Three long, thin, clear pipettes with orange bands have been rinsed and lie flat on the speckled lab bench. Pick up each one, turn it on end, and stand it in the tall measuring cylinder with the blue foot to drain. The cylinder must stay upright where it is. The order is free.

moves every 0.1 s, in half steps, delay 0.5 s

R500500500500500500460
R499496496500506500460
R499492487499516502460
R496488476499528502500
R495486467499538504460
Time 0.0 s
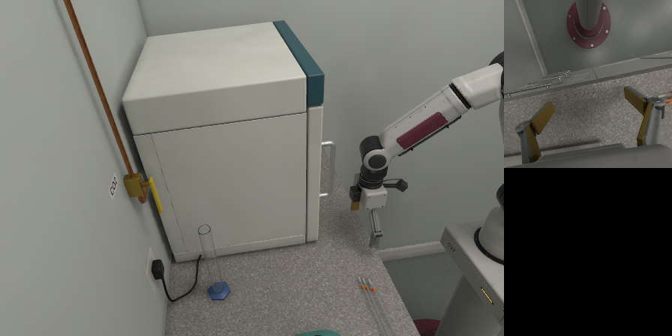C537 R569703437500600500512500401144

R492486460499544502460
R489488457499548502460
R487492457499550502460
R485494456499550502460
R485496456498550501460
R483498456498550499460
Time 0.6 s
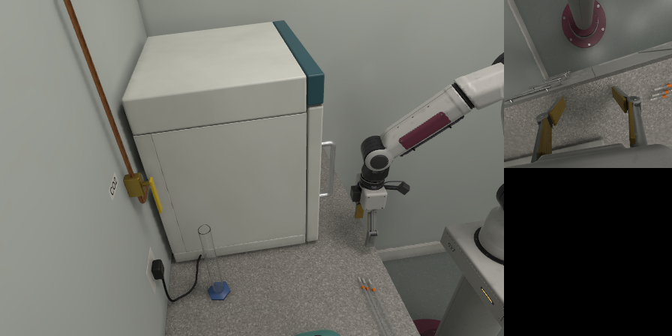C537 R569701435499600500500500400104

R483500456498552499460
R481502455498552499460
R483502456498550501500
R483502456498550501500
R483500456498550499460
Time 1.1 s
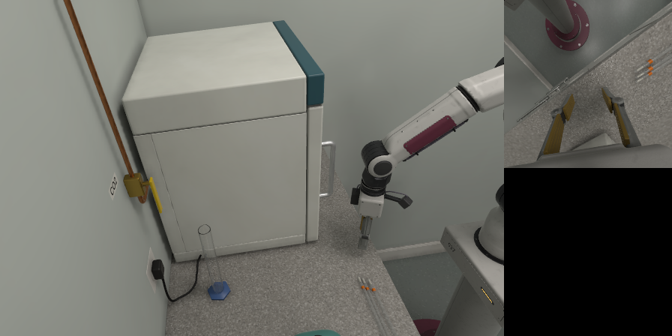C537 R566699426498600501467500406064

R481500457498550499472
R481500457498550499500
R481502457498550499500
R483502458498550499500
R483502458498552499500
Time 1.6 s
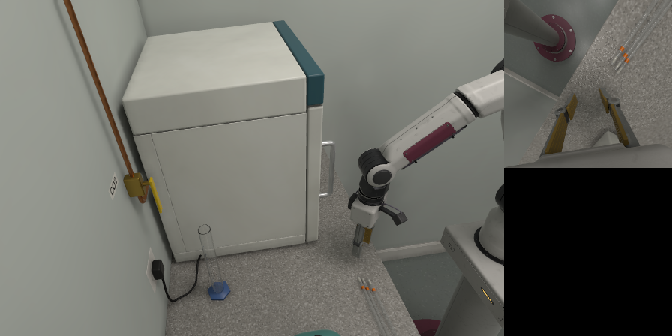C537 R562699417498600500436499423041

R485504463498552499500
R486506469499550498500
R491508479501544498500
R494506486501536498500
R498506493500526500500
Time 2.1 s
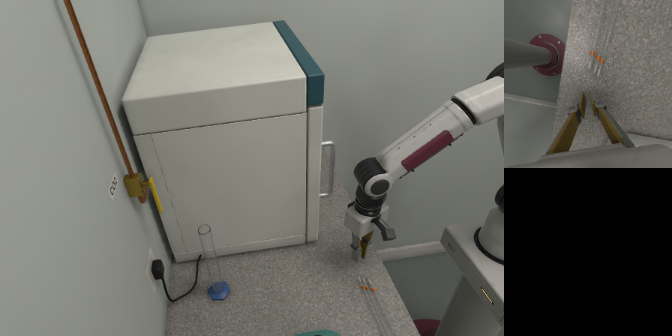C537 R559700409499600500414499450013

R499504498500516500500
hold
hold
hold
R500502500
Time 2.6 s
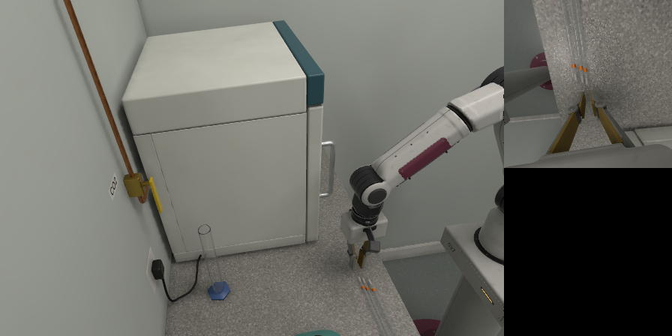C537 R556701403500600500402500480013

R499516496
R500530492
R501536490
R500530492
R501520488
R503510482
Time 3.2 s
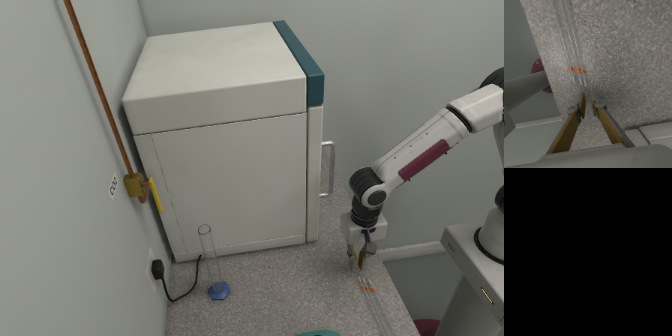C537 R556701403500600500401500487013

R505504476
R505500474
R503500482
R501500490
hold
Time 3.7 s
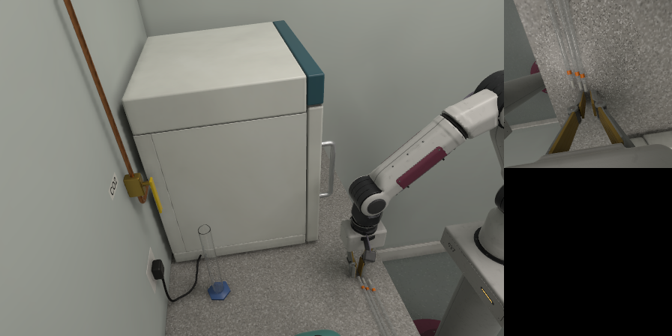C537 R556707401500600500401500487013

R501500498498500499487
hold
R500500500
R500500500500500500500
hold
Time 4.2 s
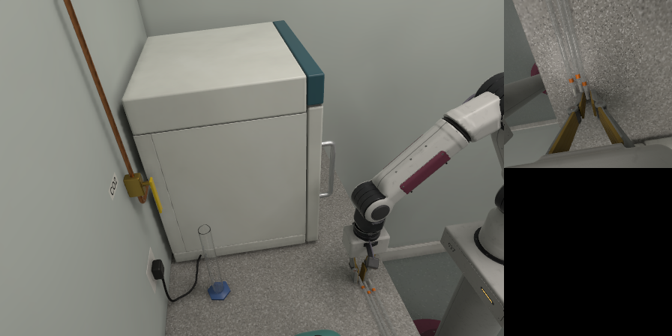C537 R557707397500600500401500487013

hold
hold
hold
R500488500
R498472499
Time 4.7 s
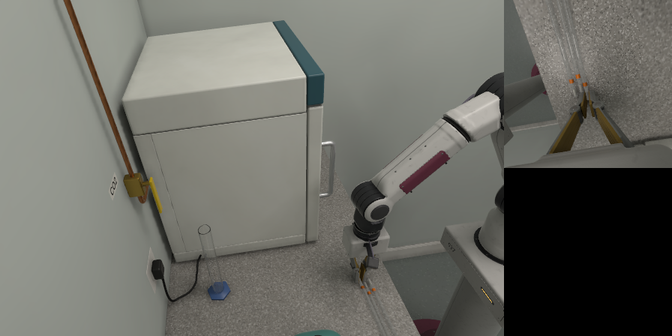C537 R557707397500600500401500487006

R494450500498492506500
R485432502499484512500
R472408505496474522500
R457390505496468528500
R442378507497464532500
R431374508501462535500
R423374510502462538500
R418376510503462540500
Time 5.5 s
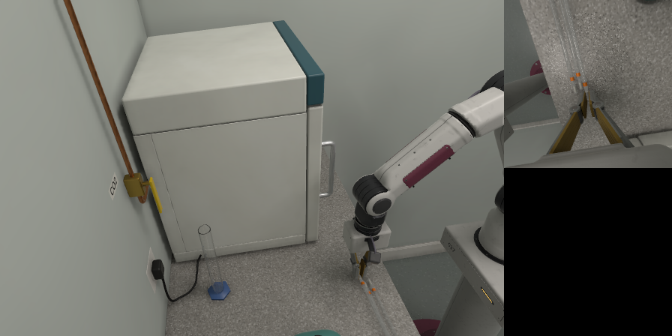C537 R556702397499600500401499485006

R416378510505464541500
R414378509508466540500
R413378507510466540500
R413380505512466541500
R414380503513468541500
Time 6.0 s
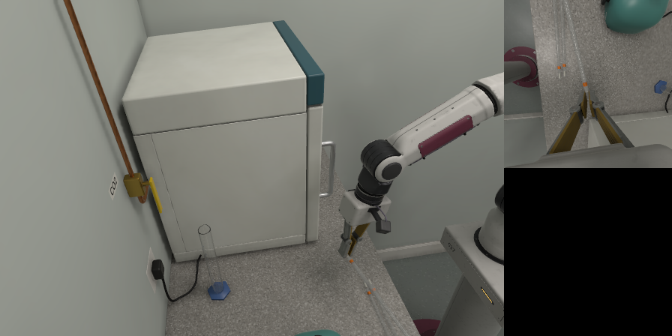C537 R545678399477597495411477461006

R414382503515470542500
R415382501517470542500
R415382499519472543500
R416382497519472543500
R414384495521474543500
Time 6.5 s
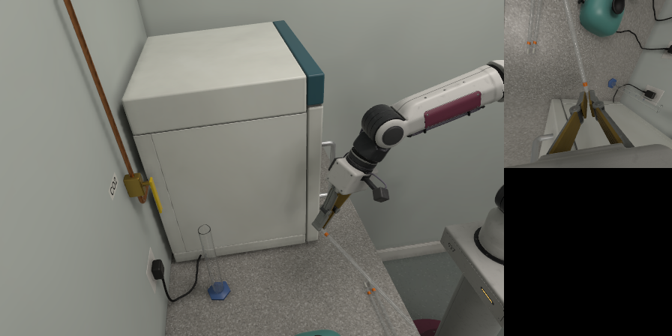C537 R528654401454588492432459440006

R414384495521476543500
R417384493523478546500
R417384491524478546500
R418386490524480546500
R418386488525482544500
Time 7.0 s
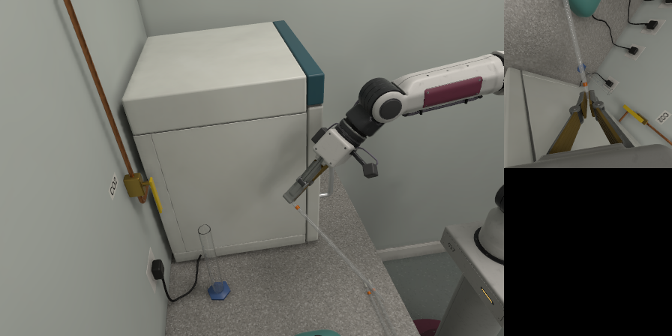C537 R511630401433574490459452423006

R421388486525484544500
R421390484527484545500
R423394485529486545500
R424400483528488547500
R426406483528490547500
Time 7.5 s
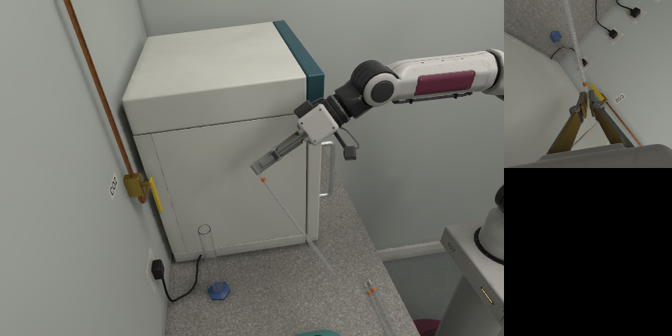C537 R494607400416553488486458410006

R426414483528492547500
R428424484527494545500
R439442487522496539500
R453458489518498532500
R471476494513498522500
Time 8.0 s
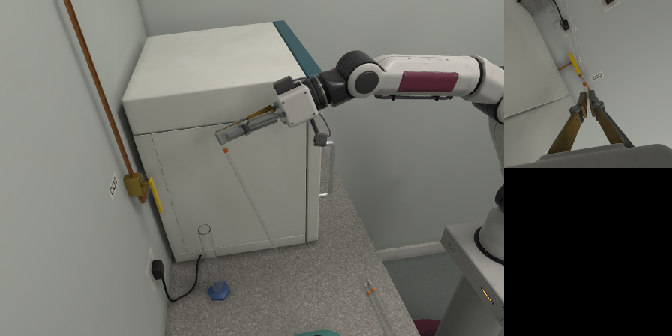C537 R478586397405529487506475403006

R482486497
hold
R496496499501500502500
R498500499
hold
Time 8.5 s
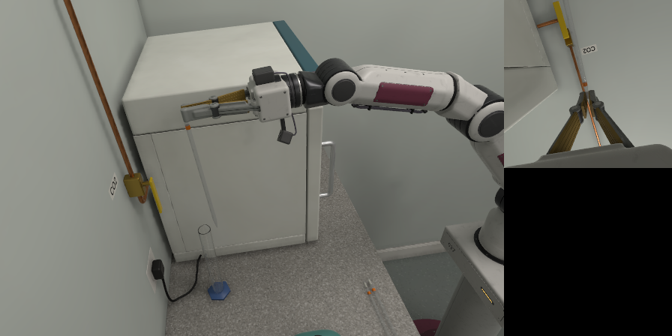C537 R465571395401505486514496401006

hold
R498524499
R498550499
R498582499
R500604500
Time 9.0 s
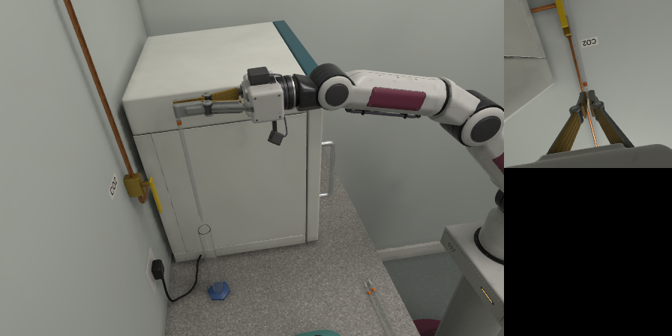C537 R463569394401500485515500401006

R498618499501500498500
R498624499501500496500
R498624499
R498626499502500494500
R496626499
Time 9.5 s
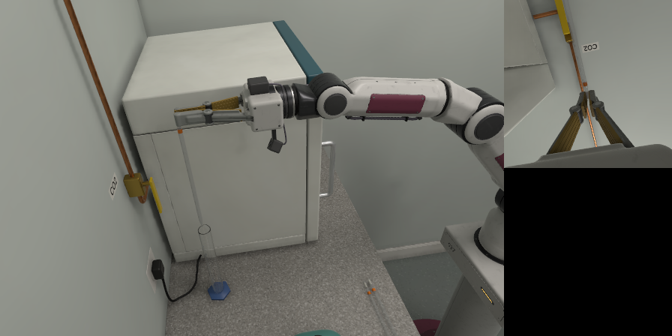C537 R462575394401499485515500401006

R496626499499500496500
R496626499499500496500
R498622499
R498610499
R498596499501500498500
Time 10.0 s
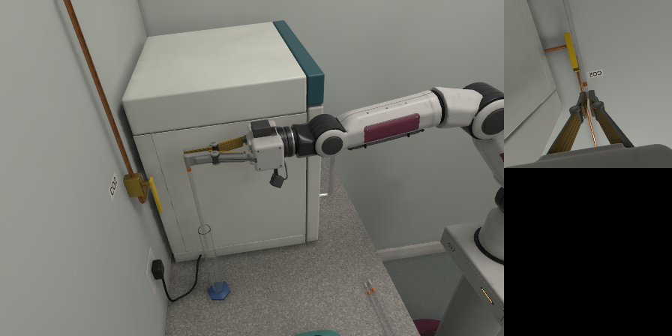C537 R462599394401501485515500401006

R498574499
R500552500501500498510
R500530500500500500507
hold
hold
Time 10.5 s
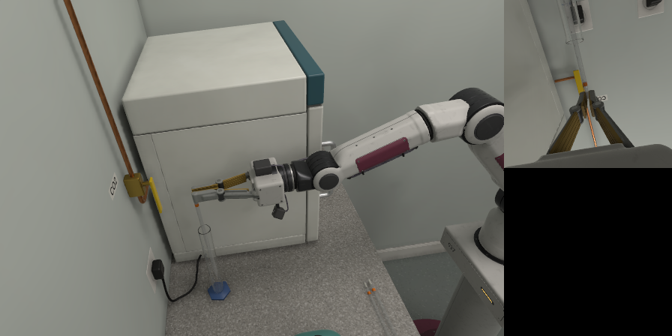C537 R462624394401503485515500401006

hold
hold
hold
hold
R520502503494500492500
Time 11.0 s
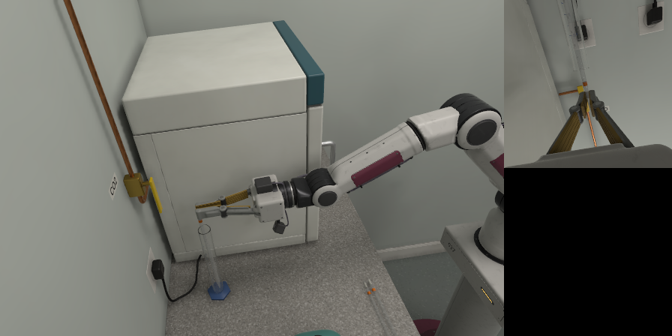C537 R461634394401503485515500401014

R542504507488502482500
R567512512481502472500
R583522517475504464500
R592534519471506461500
R594540520470508458500
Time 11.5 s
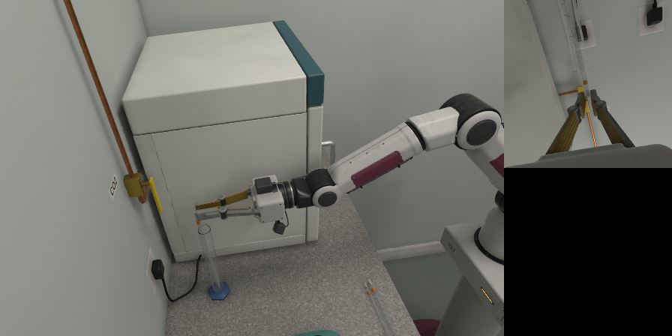C537 R461634394401503485515500401013

R592548519471512457500
R592552521471512457500
R590556519471514457500
R590558519471516457500
R591560517473518457500
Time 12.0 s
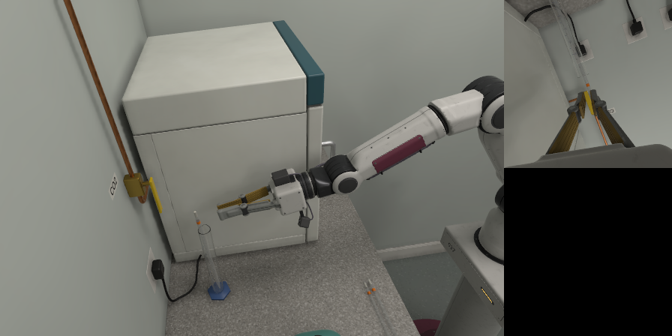C537 R475638397403520486511482402013

R591560517474518458500
R589562515474520458500
R589560515477522456500
R590560513477524456500
R590560511479524457500
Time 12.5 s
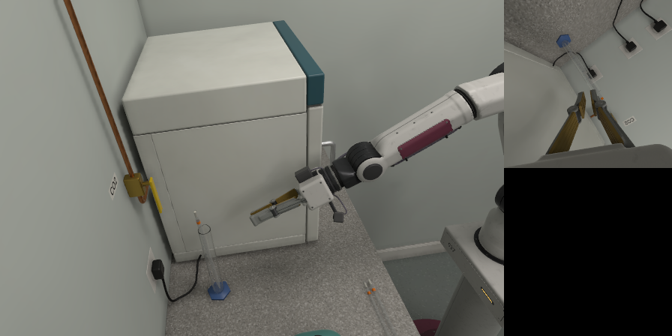C537 R494648400411544487494461408013

R590560506478526459500
R590562504480526459500
R591562502481528457500
R591560502483528458500
R589562500485530458500
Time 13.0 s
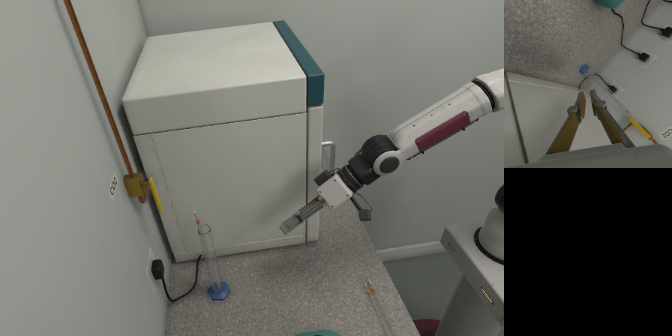C537 R512660403425565490469451419013

R588560497487530459500
R588562496488532459500
R587560495489532457500
R585560494491534458500
R583562494493534459500
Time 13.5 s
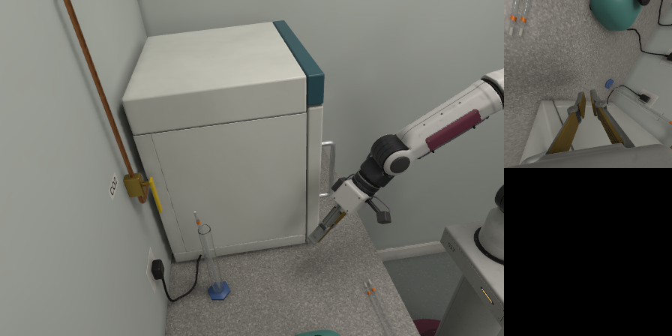C537 R530672403444582491441453434013

R579562493497536460500
R574562494499536460500
R564560493501536461500
R552560494502536463500
R535552495504532470500
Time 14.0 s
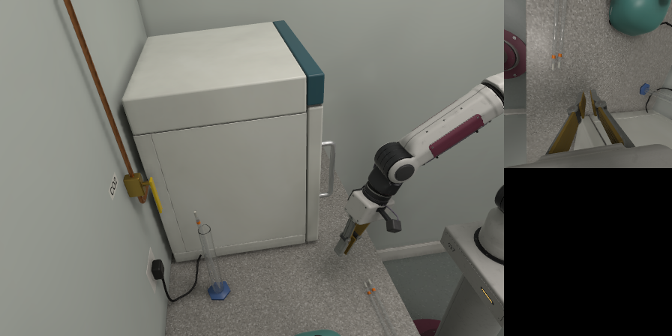C537 R547684402467594494418468454013

R521542498505526476500
R510526501
R504516501500510492500
R502508501
hold
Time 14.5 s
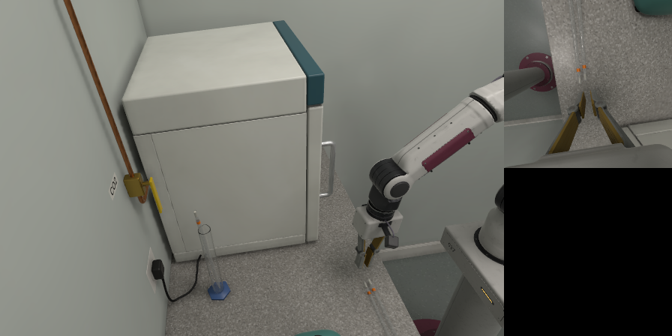C537 R560697400491600498403491477013

hold
hold
R501516496
R502530492
R502538492
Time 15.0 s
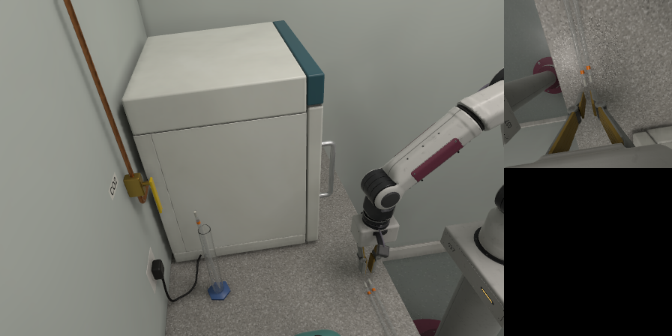C537 R562701400500600500401500486013

R502532492
R501520490
R501510482
R503504476
R505500474
hold
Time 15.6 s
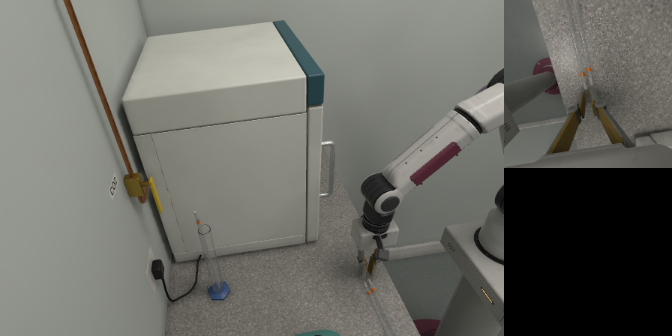C537 R562705400500600500401500487013

R503500490
hold
R501500498500500500487
hold
hold
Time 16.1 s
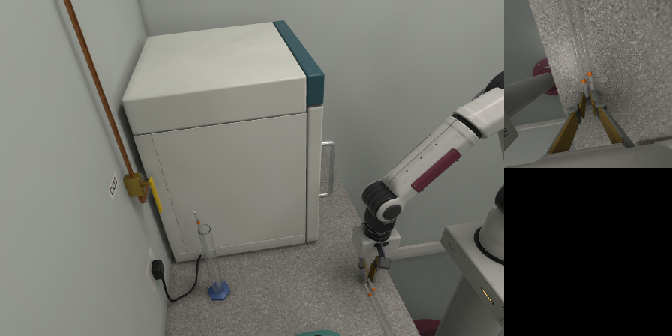C537 R563707396500600500401500486013

hold
hold
hold
R498488499
R498474499500498500500
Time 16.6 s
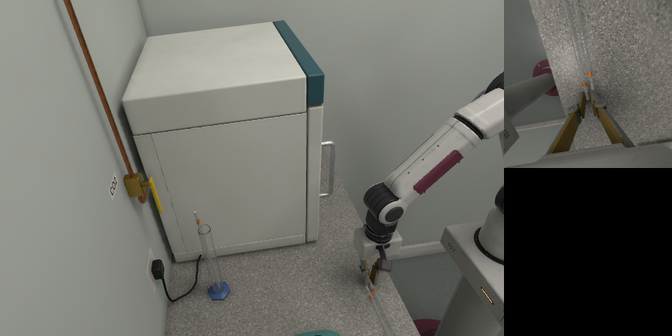C537 R563707395500600500401500487008

R494450500498492506500
R487432503497484512500
R474408505496476522500
R460390508496470528500
R447376510497466532500
R437372511499466535500
R430372514500466537500
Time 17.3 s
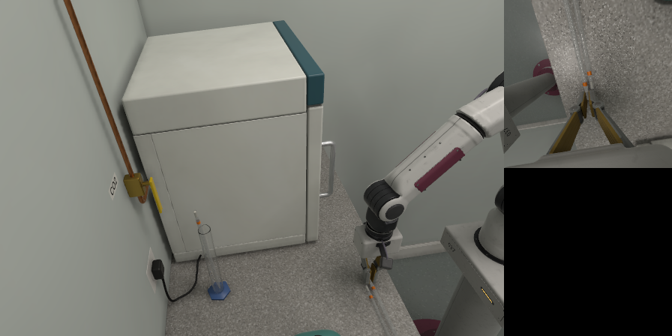C537 R563704395499600500401499485006

R425374515502466538500
R423374516505466541500
R421376515507468541500
R420376513509470542500
R418376512510470540500
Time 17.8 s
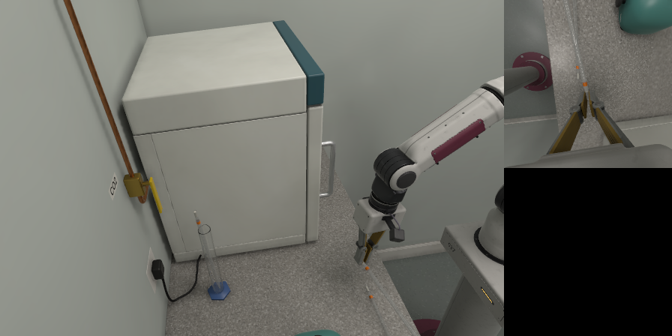C537 R555683396482598496408481467006

R418376510512472541500
R419376509513472541500
R419376507515472542500
R420378505517474542500
R418378504519476543500
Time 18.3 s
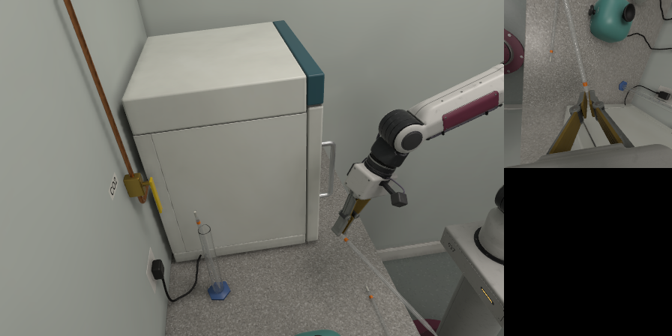C537 R540658400458590492426460446006

R419378500519476543500
R419378498521478543500
R420378496522478541500
R421378494524480542500
R421378494524480542500
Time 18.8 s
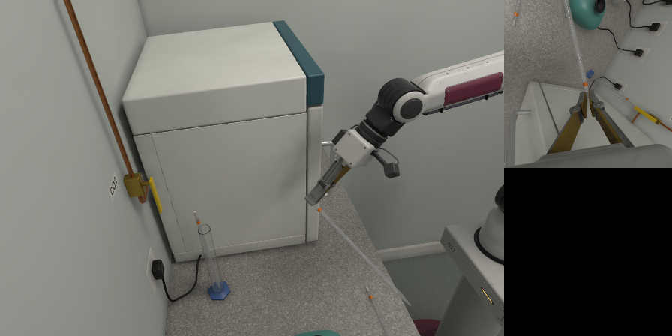C537 R524633402437577490451450429006

R424380491525482544500
R424380489525484544500
R425382487525486544500
R425384485525488544500
R426388483524488546500
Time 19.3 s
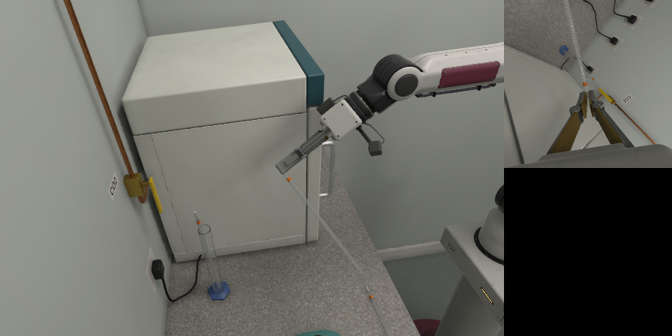C537 R508609402420558488477451416006

R428392484524490546500
R428398482524492546500
R428404484527494545500
R428416484527496545500
R431428485527496543500
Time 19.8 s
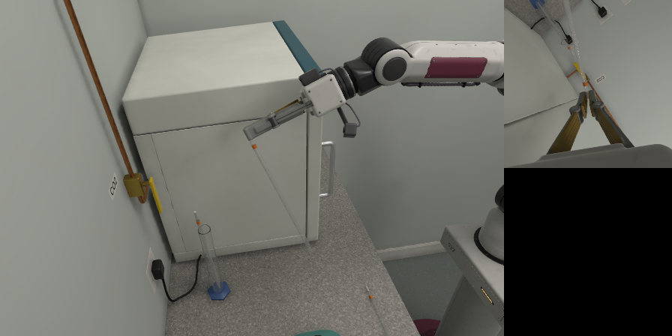C537 R492585400408536487499464407006

R441446488523498537500
R455462492519500530500
R470478496511500520500
R482488497507500512500
hold
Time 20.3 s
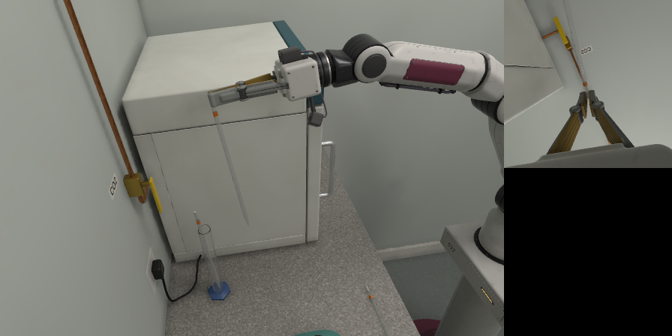C537 R478565397402510486512484402006

hold
hold
hold
R490522497501500496500
R480546497503500490500
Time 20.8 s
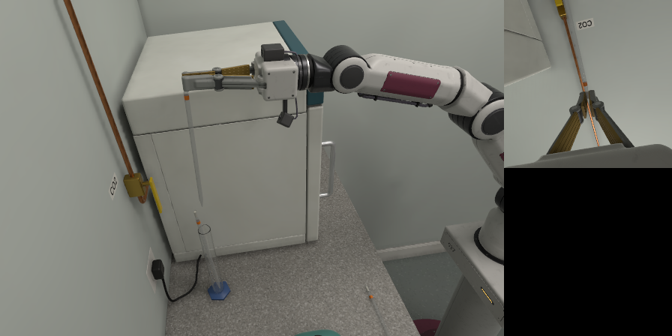C537 R469557395401493485515499401006

R470582496502500486500
R470604496501500488500
R478622496501500490500
R488630499
R496630499
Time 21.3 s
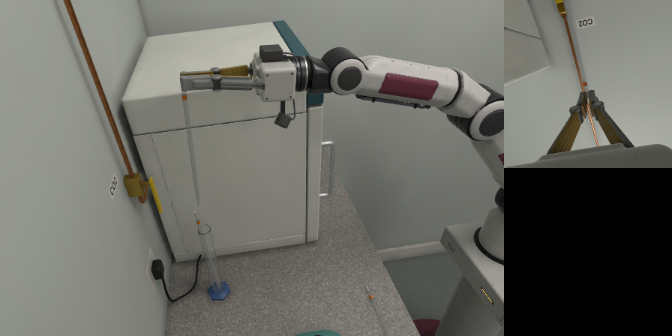C537 R468558395401493485515500401006

R498632501
R498632501501500498500
R497632503
R497632503501500498500
R496632505
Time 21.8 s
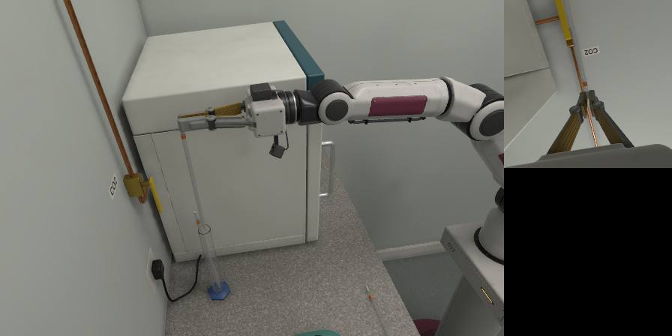C537 R463580395401499485515500401006

R495632503501502498500
R495630503
R498616501
R499598502501500498500
R499574502
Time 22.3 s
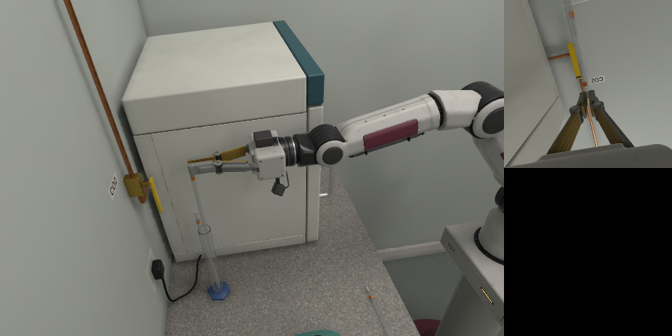C537 R463606395401500485515500401006

R499550502500500500510
R499530502500500500507
R500514500
hold
hold
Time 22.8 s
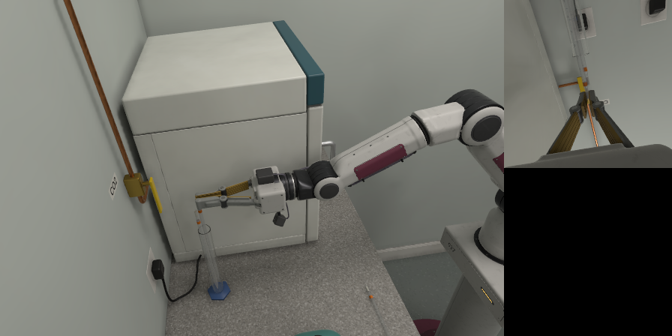C537 R462629396401501486514500401006

hold
hold
hold
R516502502494500492500
R534504503488500484500
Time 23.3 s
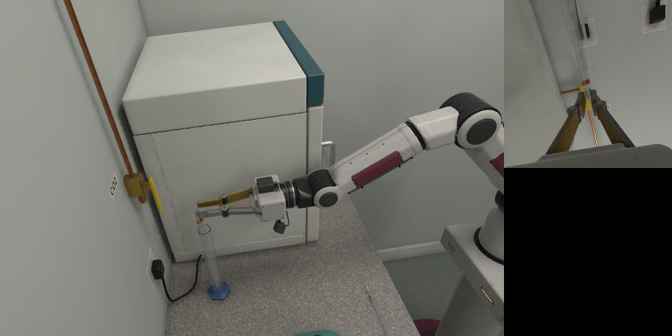C537 R462634396401501486514500401013

R559510506480502474500
R573520506476502466500
R581530506473504461500
R583538507472506459500
R583544507472508459500
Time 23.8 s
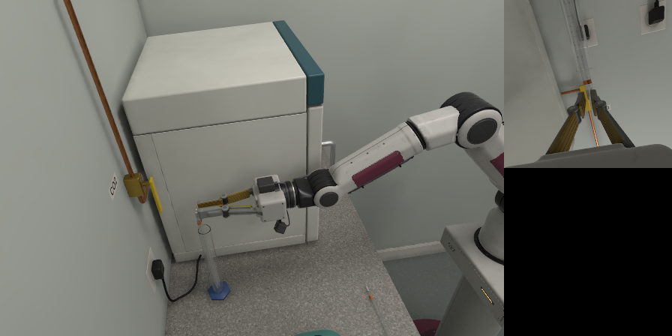C537 R463634396401503486514498401013

R583548507473508457500
R582550504473510457500
R582552504473512457500
R582554504472514459500
R582554504474514460500
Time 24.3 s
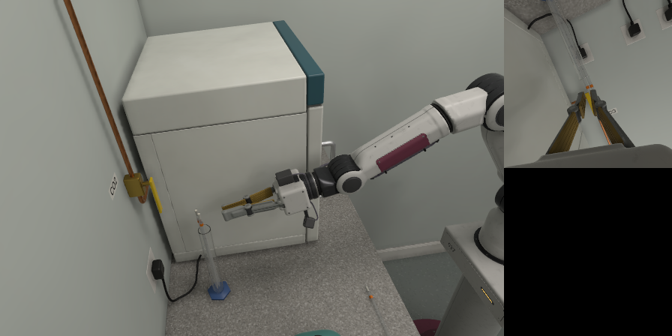C537 R478639397404522486509479403013

R582556504476516458500
R580556504476518458500
R580556504478520459500
R581556502478522459500
R581556500478522459500
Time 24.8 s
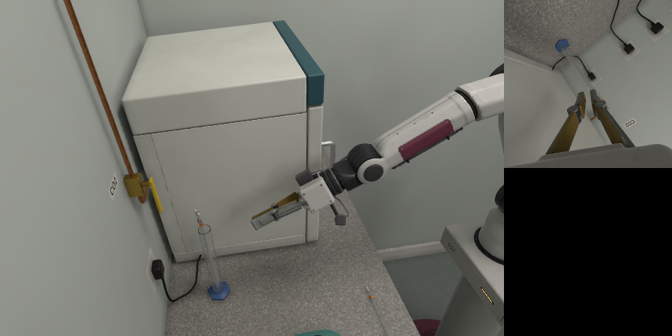C537 R494649398412545486493459409013

R582556498480524459500
R582556496480524459500
R583556494482526460500
R581556491484528460500
R581556491484528460500
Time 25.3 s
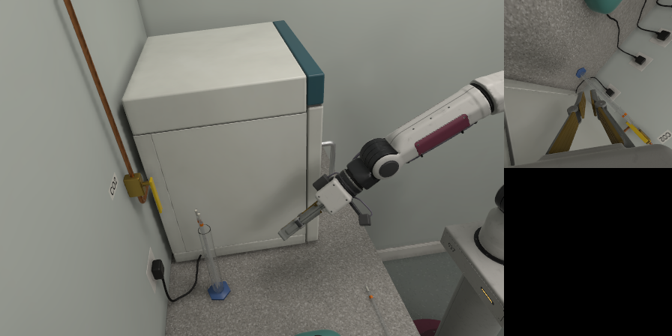C537 R510660398425565488469450419013

R582556490487530459500
R582556490488530459500
R581556485490530460500
R581558485492530460500
R579558485494532461500
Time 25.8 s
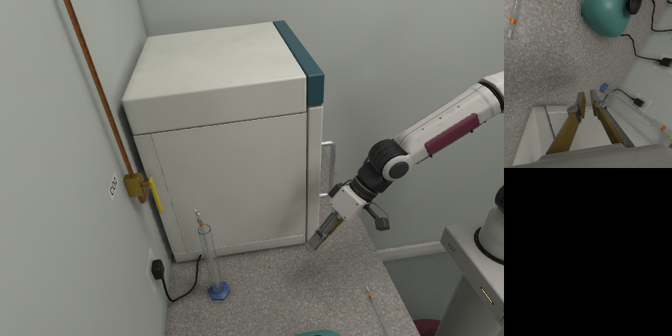C537 R527671396443582489443451434013

R579558485496532462500
R575558485498534462500
R568558488500534463500
R557560489504536464500
R548558491505536466500
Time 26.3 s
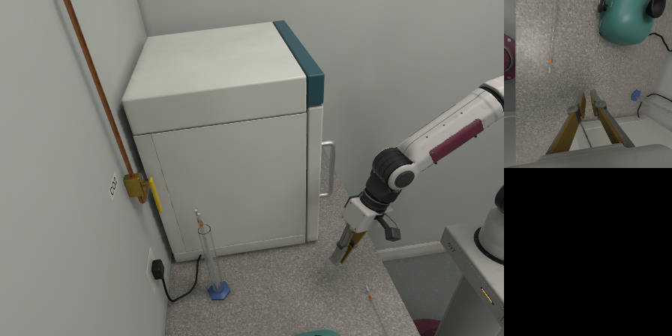C537 R543683394465593492420465452013

R533550495506532472500
R519540497504524478500
R509526498502516486500
R504516499
R502506499501504496500
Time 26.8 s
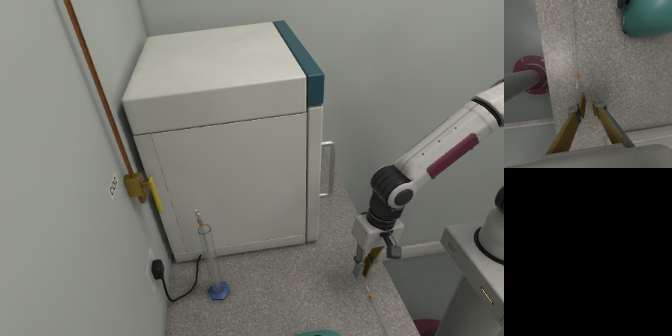C537 R556694391488599497404487473013

hold
hold
hold
R501516498
R501530498
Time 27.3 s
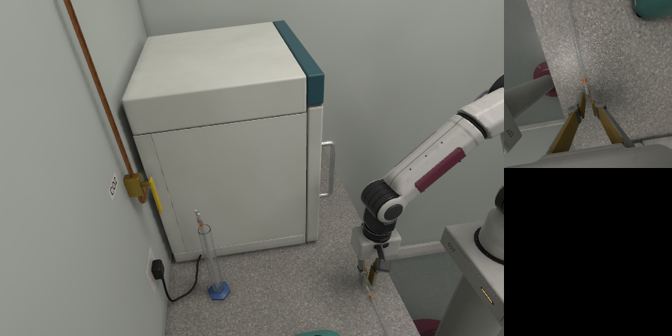C537 R560701390500600500401500487013

R501538498
R501532498
R501520498
hold
R500504500
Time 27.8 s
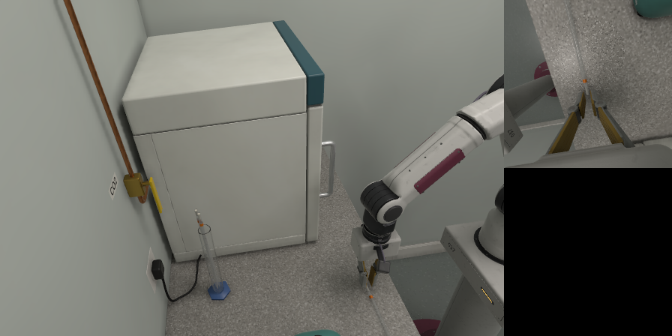C537 R560702390500600500401500487013

R500502500500502500487
hold
hold
hold
hold
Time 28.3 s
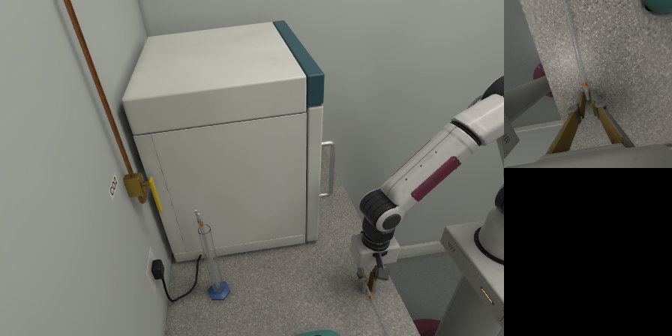C537 R560707390500600500401500487013

hold
hold
hold
R500486500
R498472501499498502500
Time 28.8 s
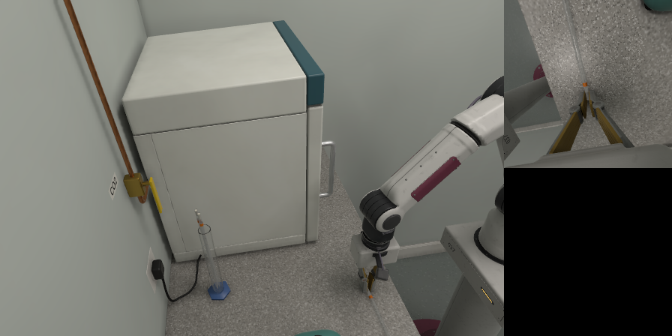C537 R560707390500600500401500488006

R493450502498492508500
R487432503496484513500
R474406505495474519500
R462388508495468526500
R447374512495464532500
R438370514499464535500
R429372516500464537500
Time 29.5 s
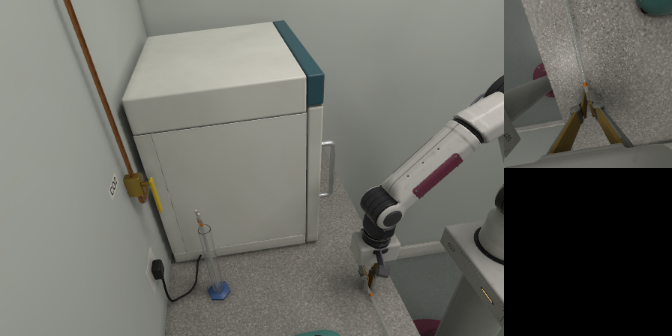C537 R560705390500600500401500488006

R427372517502466538500
R422374518504466538500
R422374518506468539500
R421376515508468540500
R422376513510468540500
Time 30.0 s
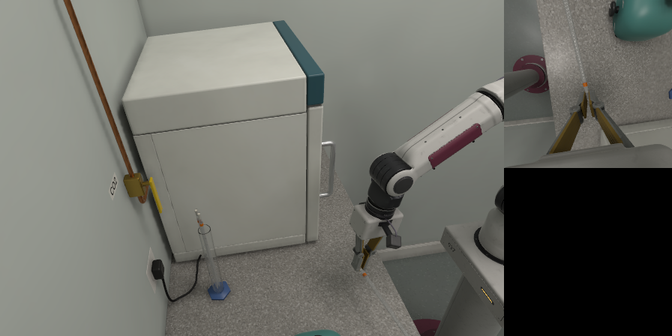C537 R552682392482598495407481467006

R420376513511470543500
R420378511513470541500
R423378510515472542500
R423378508517474542500
R424380506519474543500
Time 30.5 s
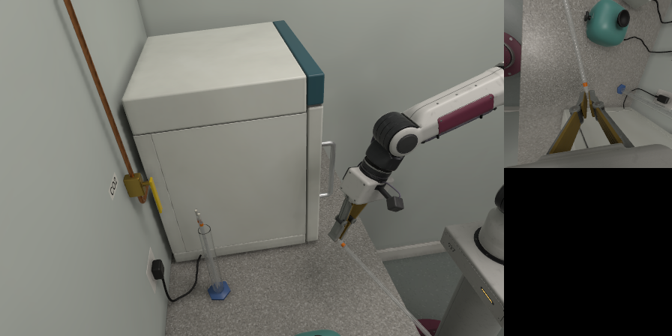C537 R537657395460591491425461446006

R422380505519476543500
R422380503521478543500
R423380501521478543500
R425380500523480544500
R425382500523480544500
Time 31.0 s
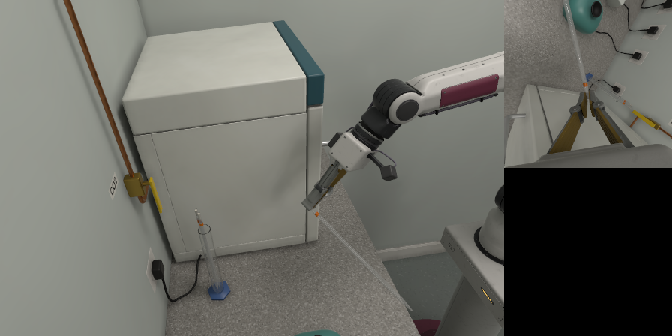C537 R521633398438578488450450429006

R426384498523482544500
R426384496523484544500
R427384494525486544500
R429384493524488546500
R430388491526490547500
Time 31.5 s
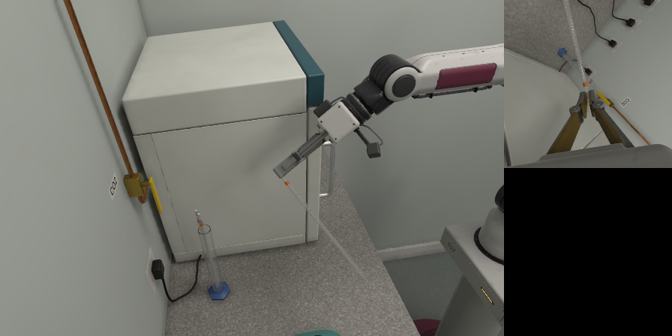C537 R506609398421560487477452415006

R430392489526490547500
R430400489527492545500
R430406489527494545500
R432414491527496545500
R434424492525498544500
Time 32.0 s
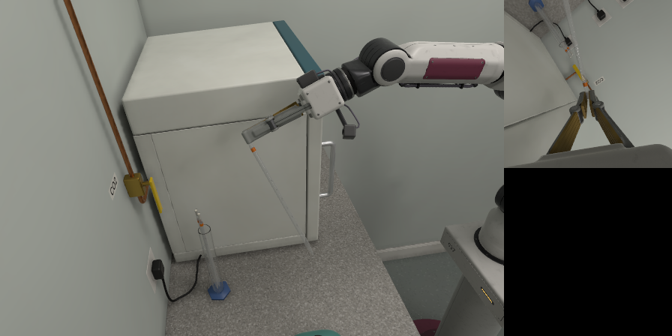C537 R493588398409540486498463407006

R444440493522498539500
R455458496516500531500
R472474496511500522500
R482486497507500512500
hold
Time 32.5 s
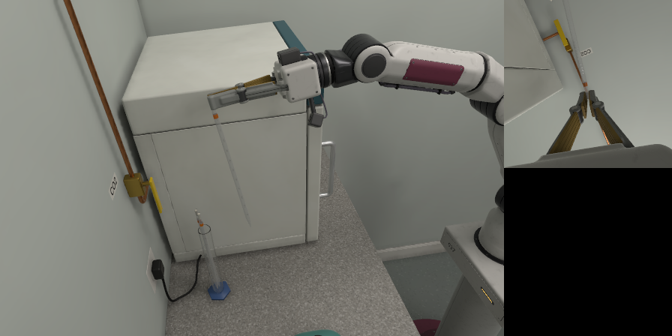C537 R478566396402512486513485402006

R496498499501500502500
hold
hold
R500500500
hold
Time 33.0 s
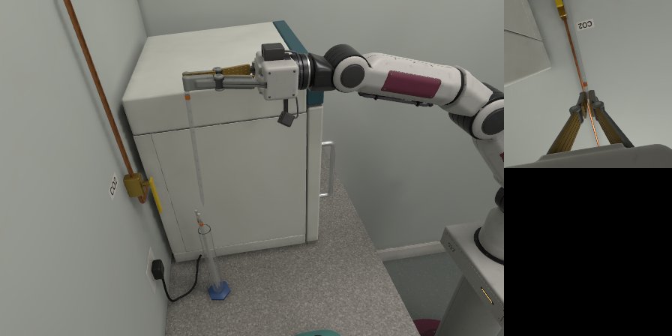C537 R469557395401494485515499401006

R494512500501500498500
R486534498502500494500
R476564497501500490500
R470594496501500488500
R474614495501500490500
R482626497502500492500
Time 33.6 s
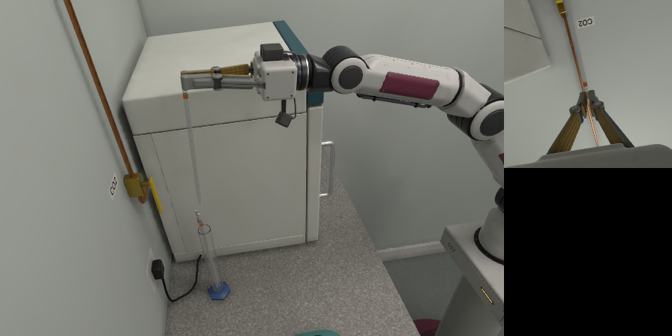C537 R469557395401493485515500401006

R494630498
R500632500
R502634501
R502632501
R502630501
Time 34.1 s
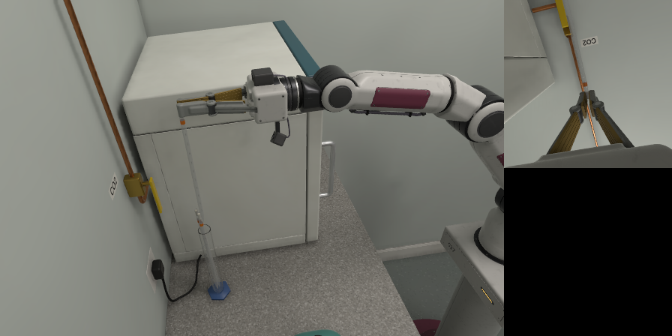C537 R464572395401499485515500401006

R502632501500500500500
R502632501
R502632501
R502624499
R501610498
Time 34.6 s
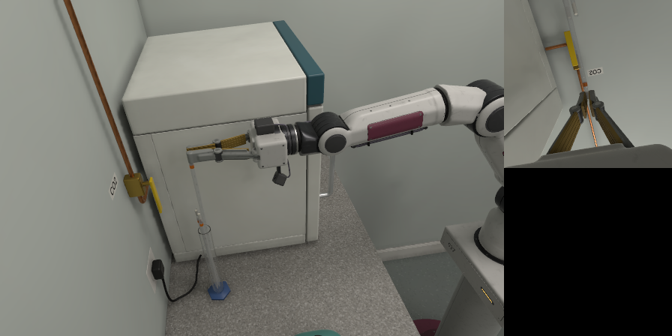C537 R464598395401500485515500401006

R500586500
R500562500
R500540500499500502510
R500520500500500500507
hold
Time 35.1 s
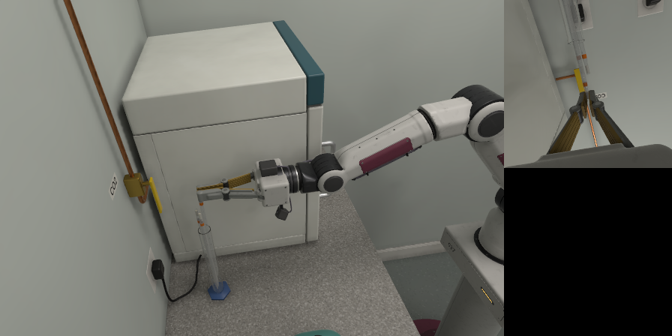C537 R464624395401500485515500401006

R500502500500500500500
hold
hold
hold
hold
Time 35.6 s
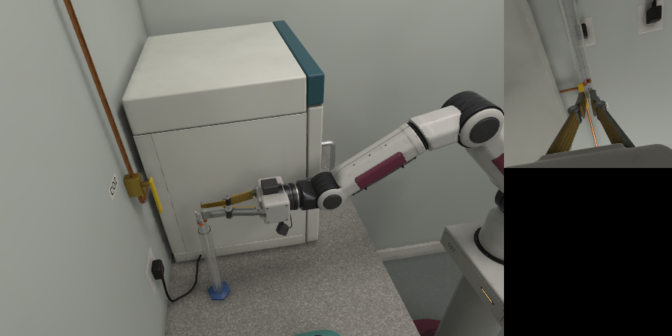C537 R464634395401499485515500401016

hold
hold
hold
R502500501
R516498502
R532494505
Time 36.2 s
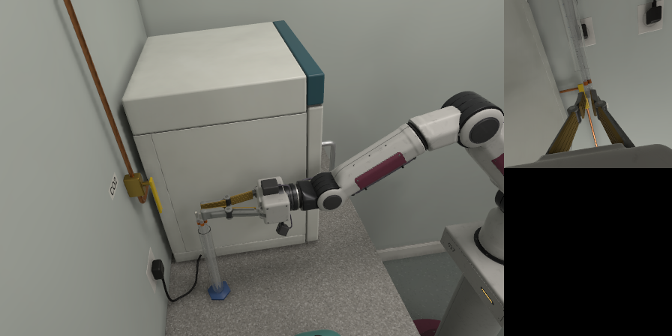C537 R464634395401499485515500401013

R548476507
R557460510500500500540
R556442509500500500540
R547438509500500500540
R529452506500500500540
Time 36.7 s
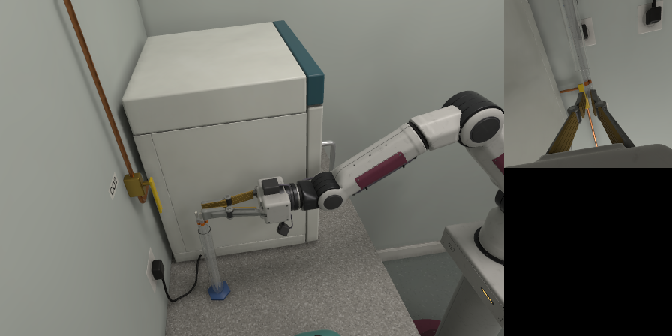C537 R465634395401499485515500401013

R514472502500500500540
R504490501501500498540
hold
hold
R500500500
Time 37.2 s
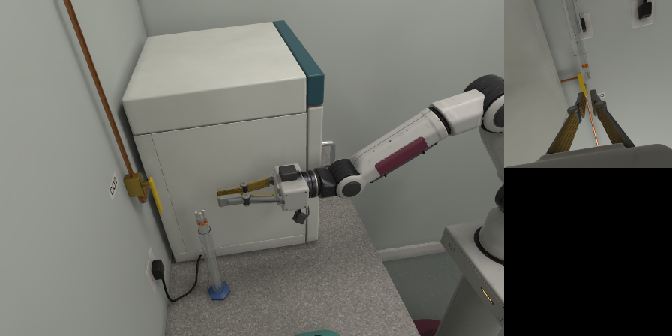C537 R476625396401499485515500401016

hold
hold
hold
hold
hold
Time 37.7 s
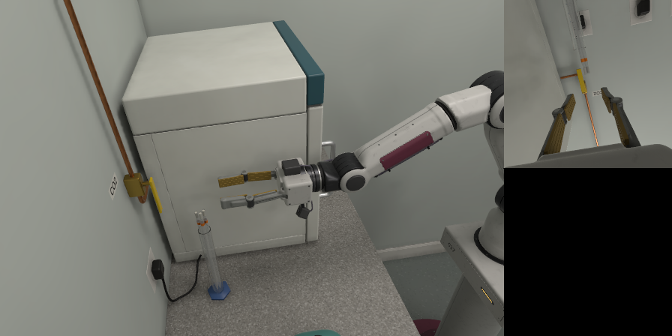C537 R477623397401499485515500401064

hold
hold
hold
hold
hold
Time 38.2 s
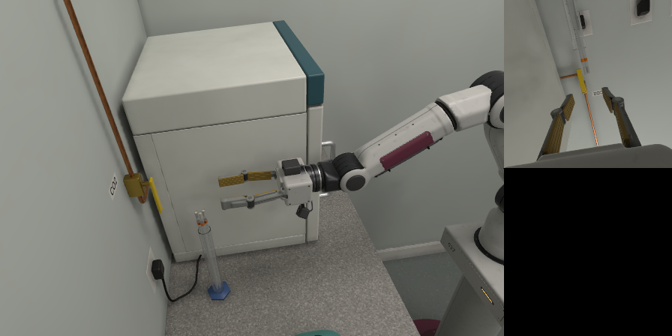C537 R477623397401499485515500401065

hold
hold
hold
hold
hold
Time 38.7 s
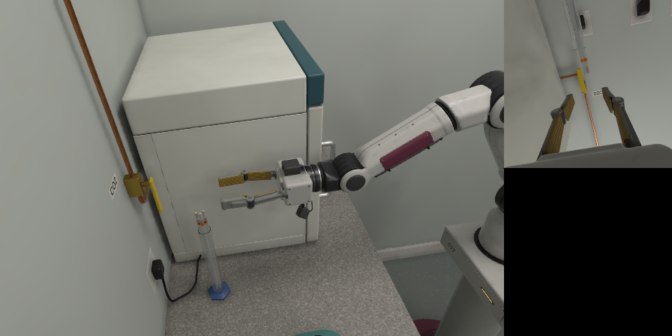C537 R477623397401499485515500401065

done
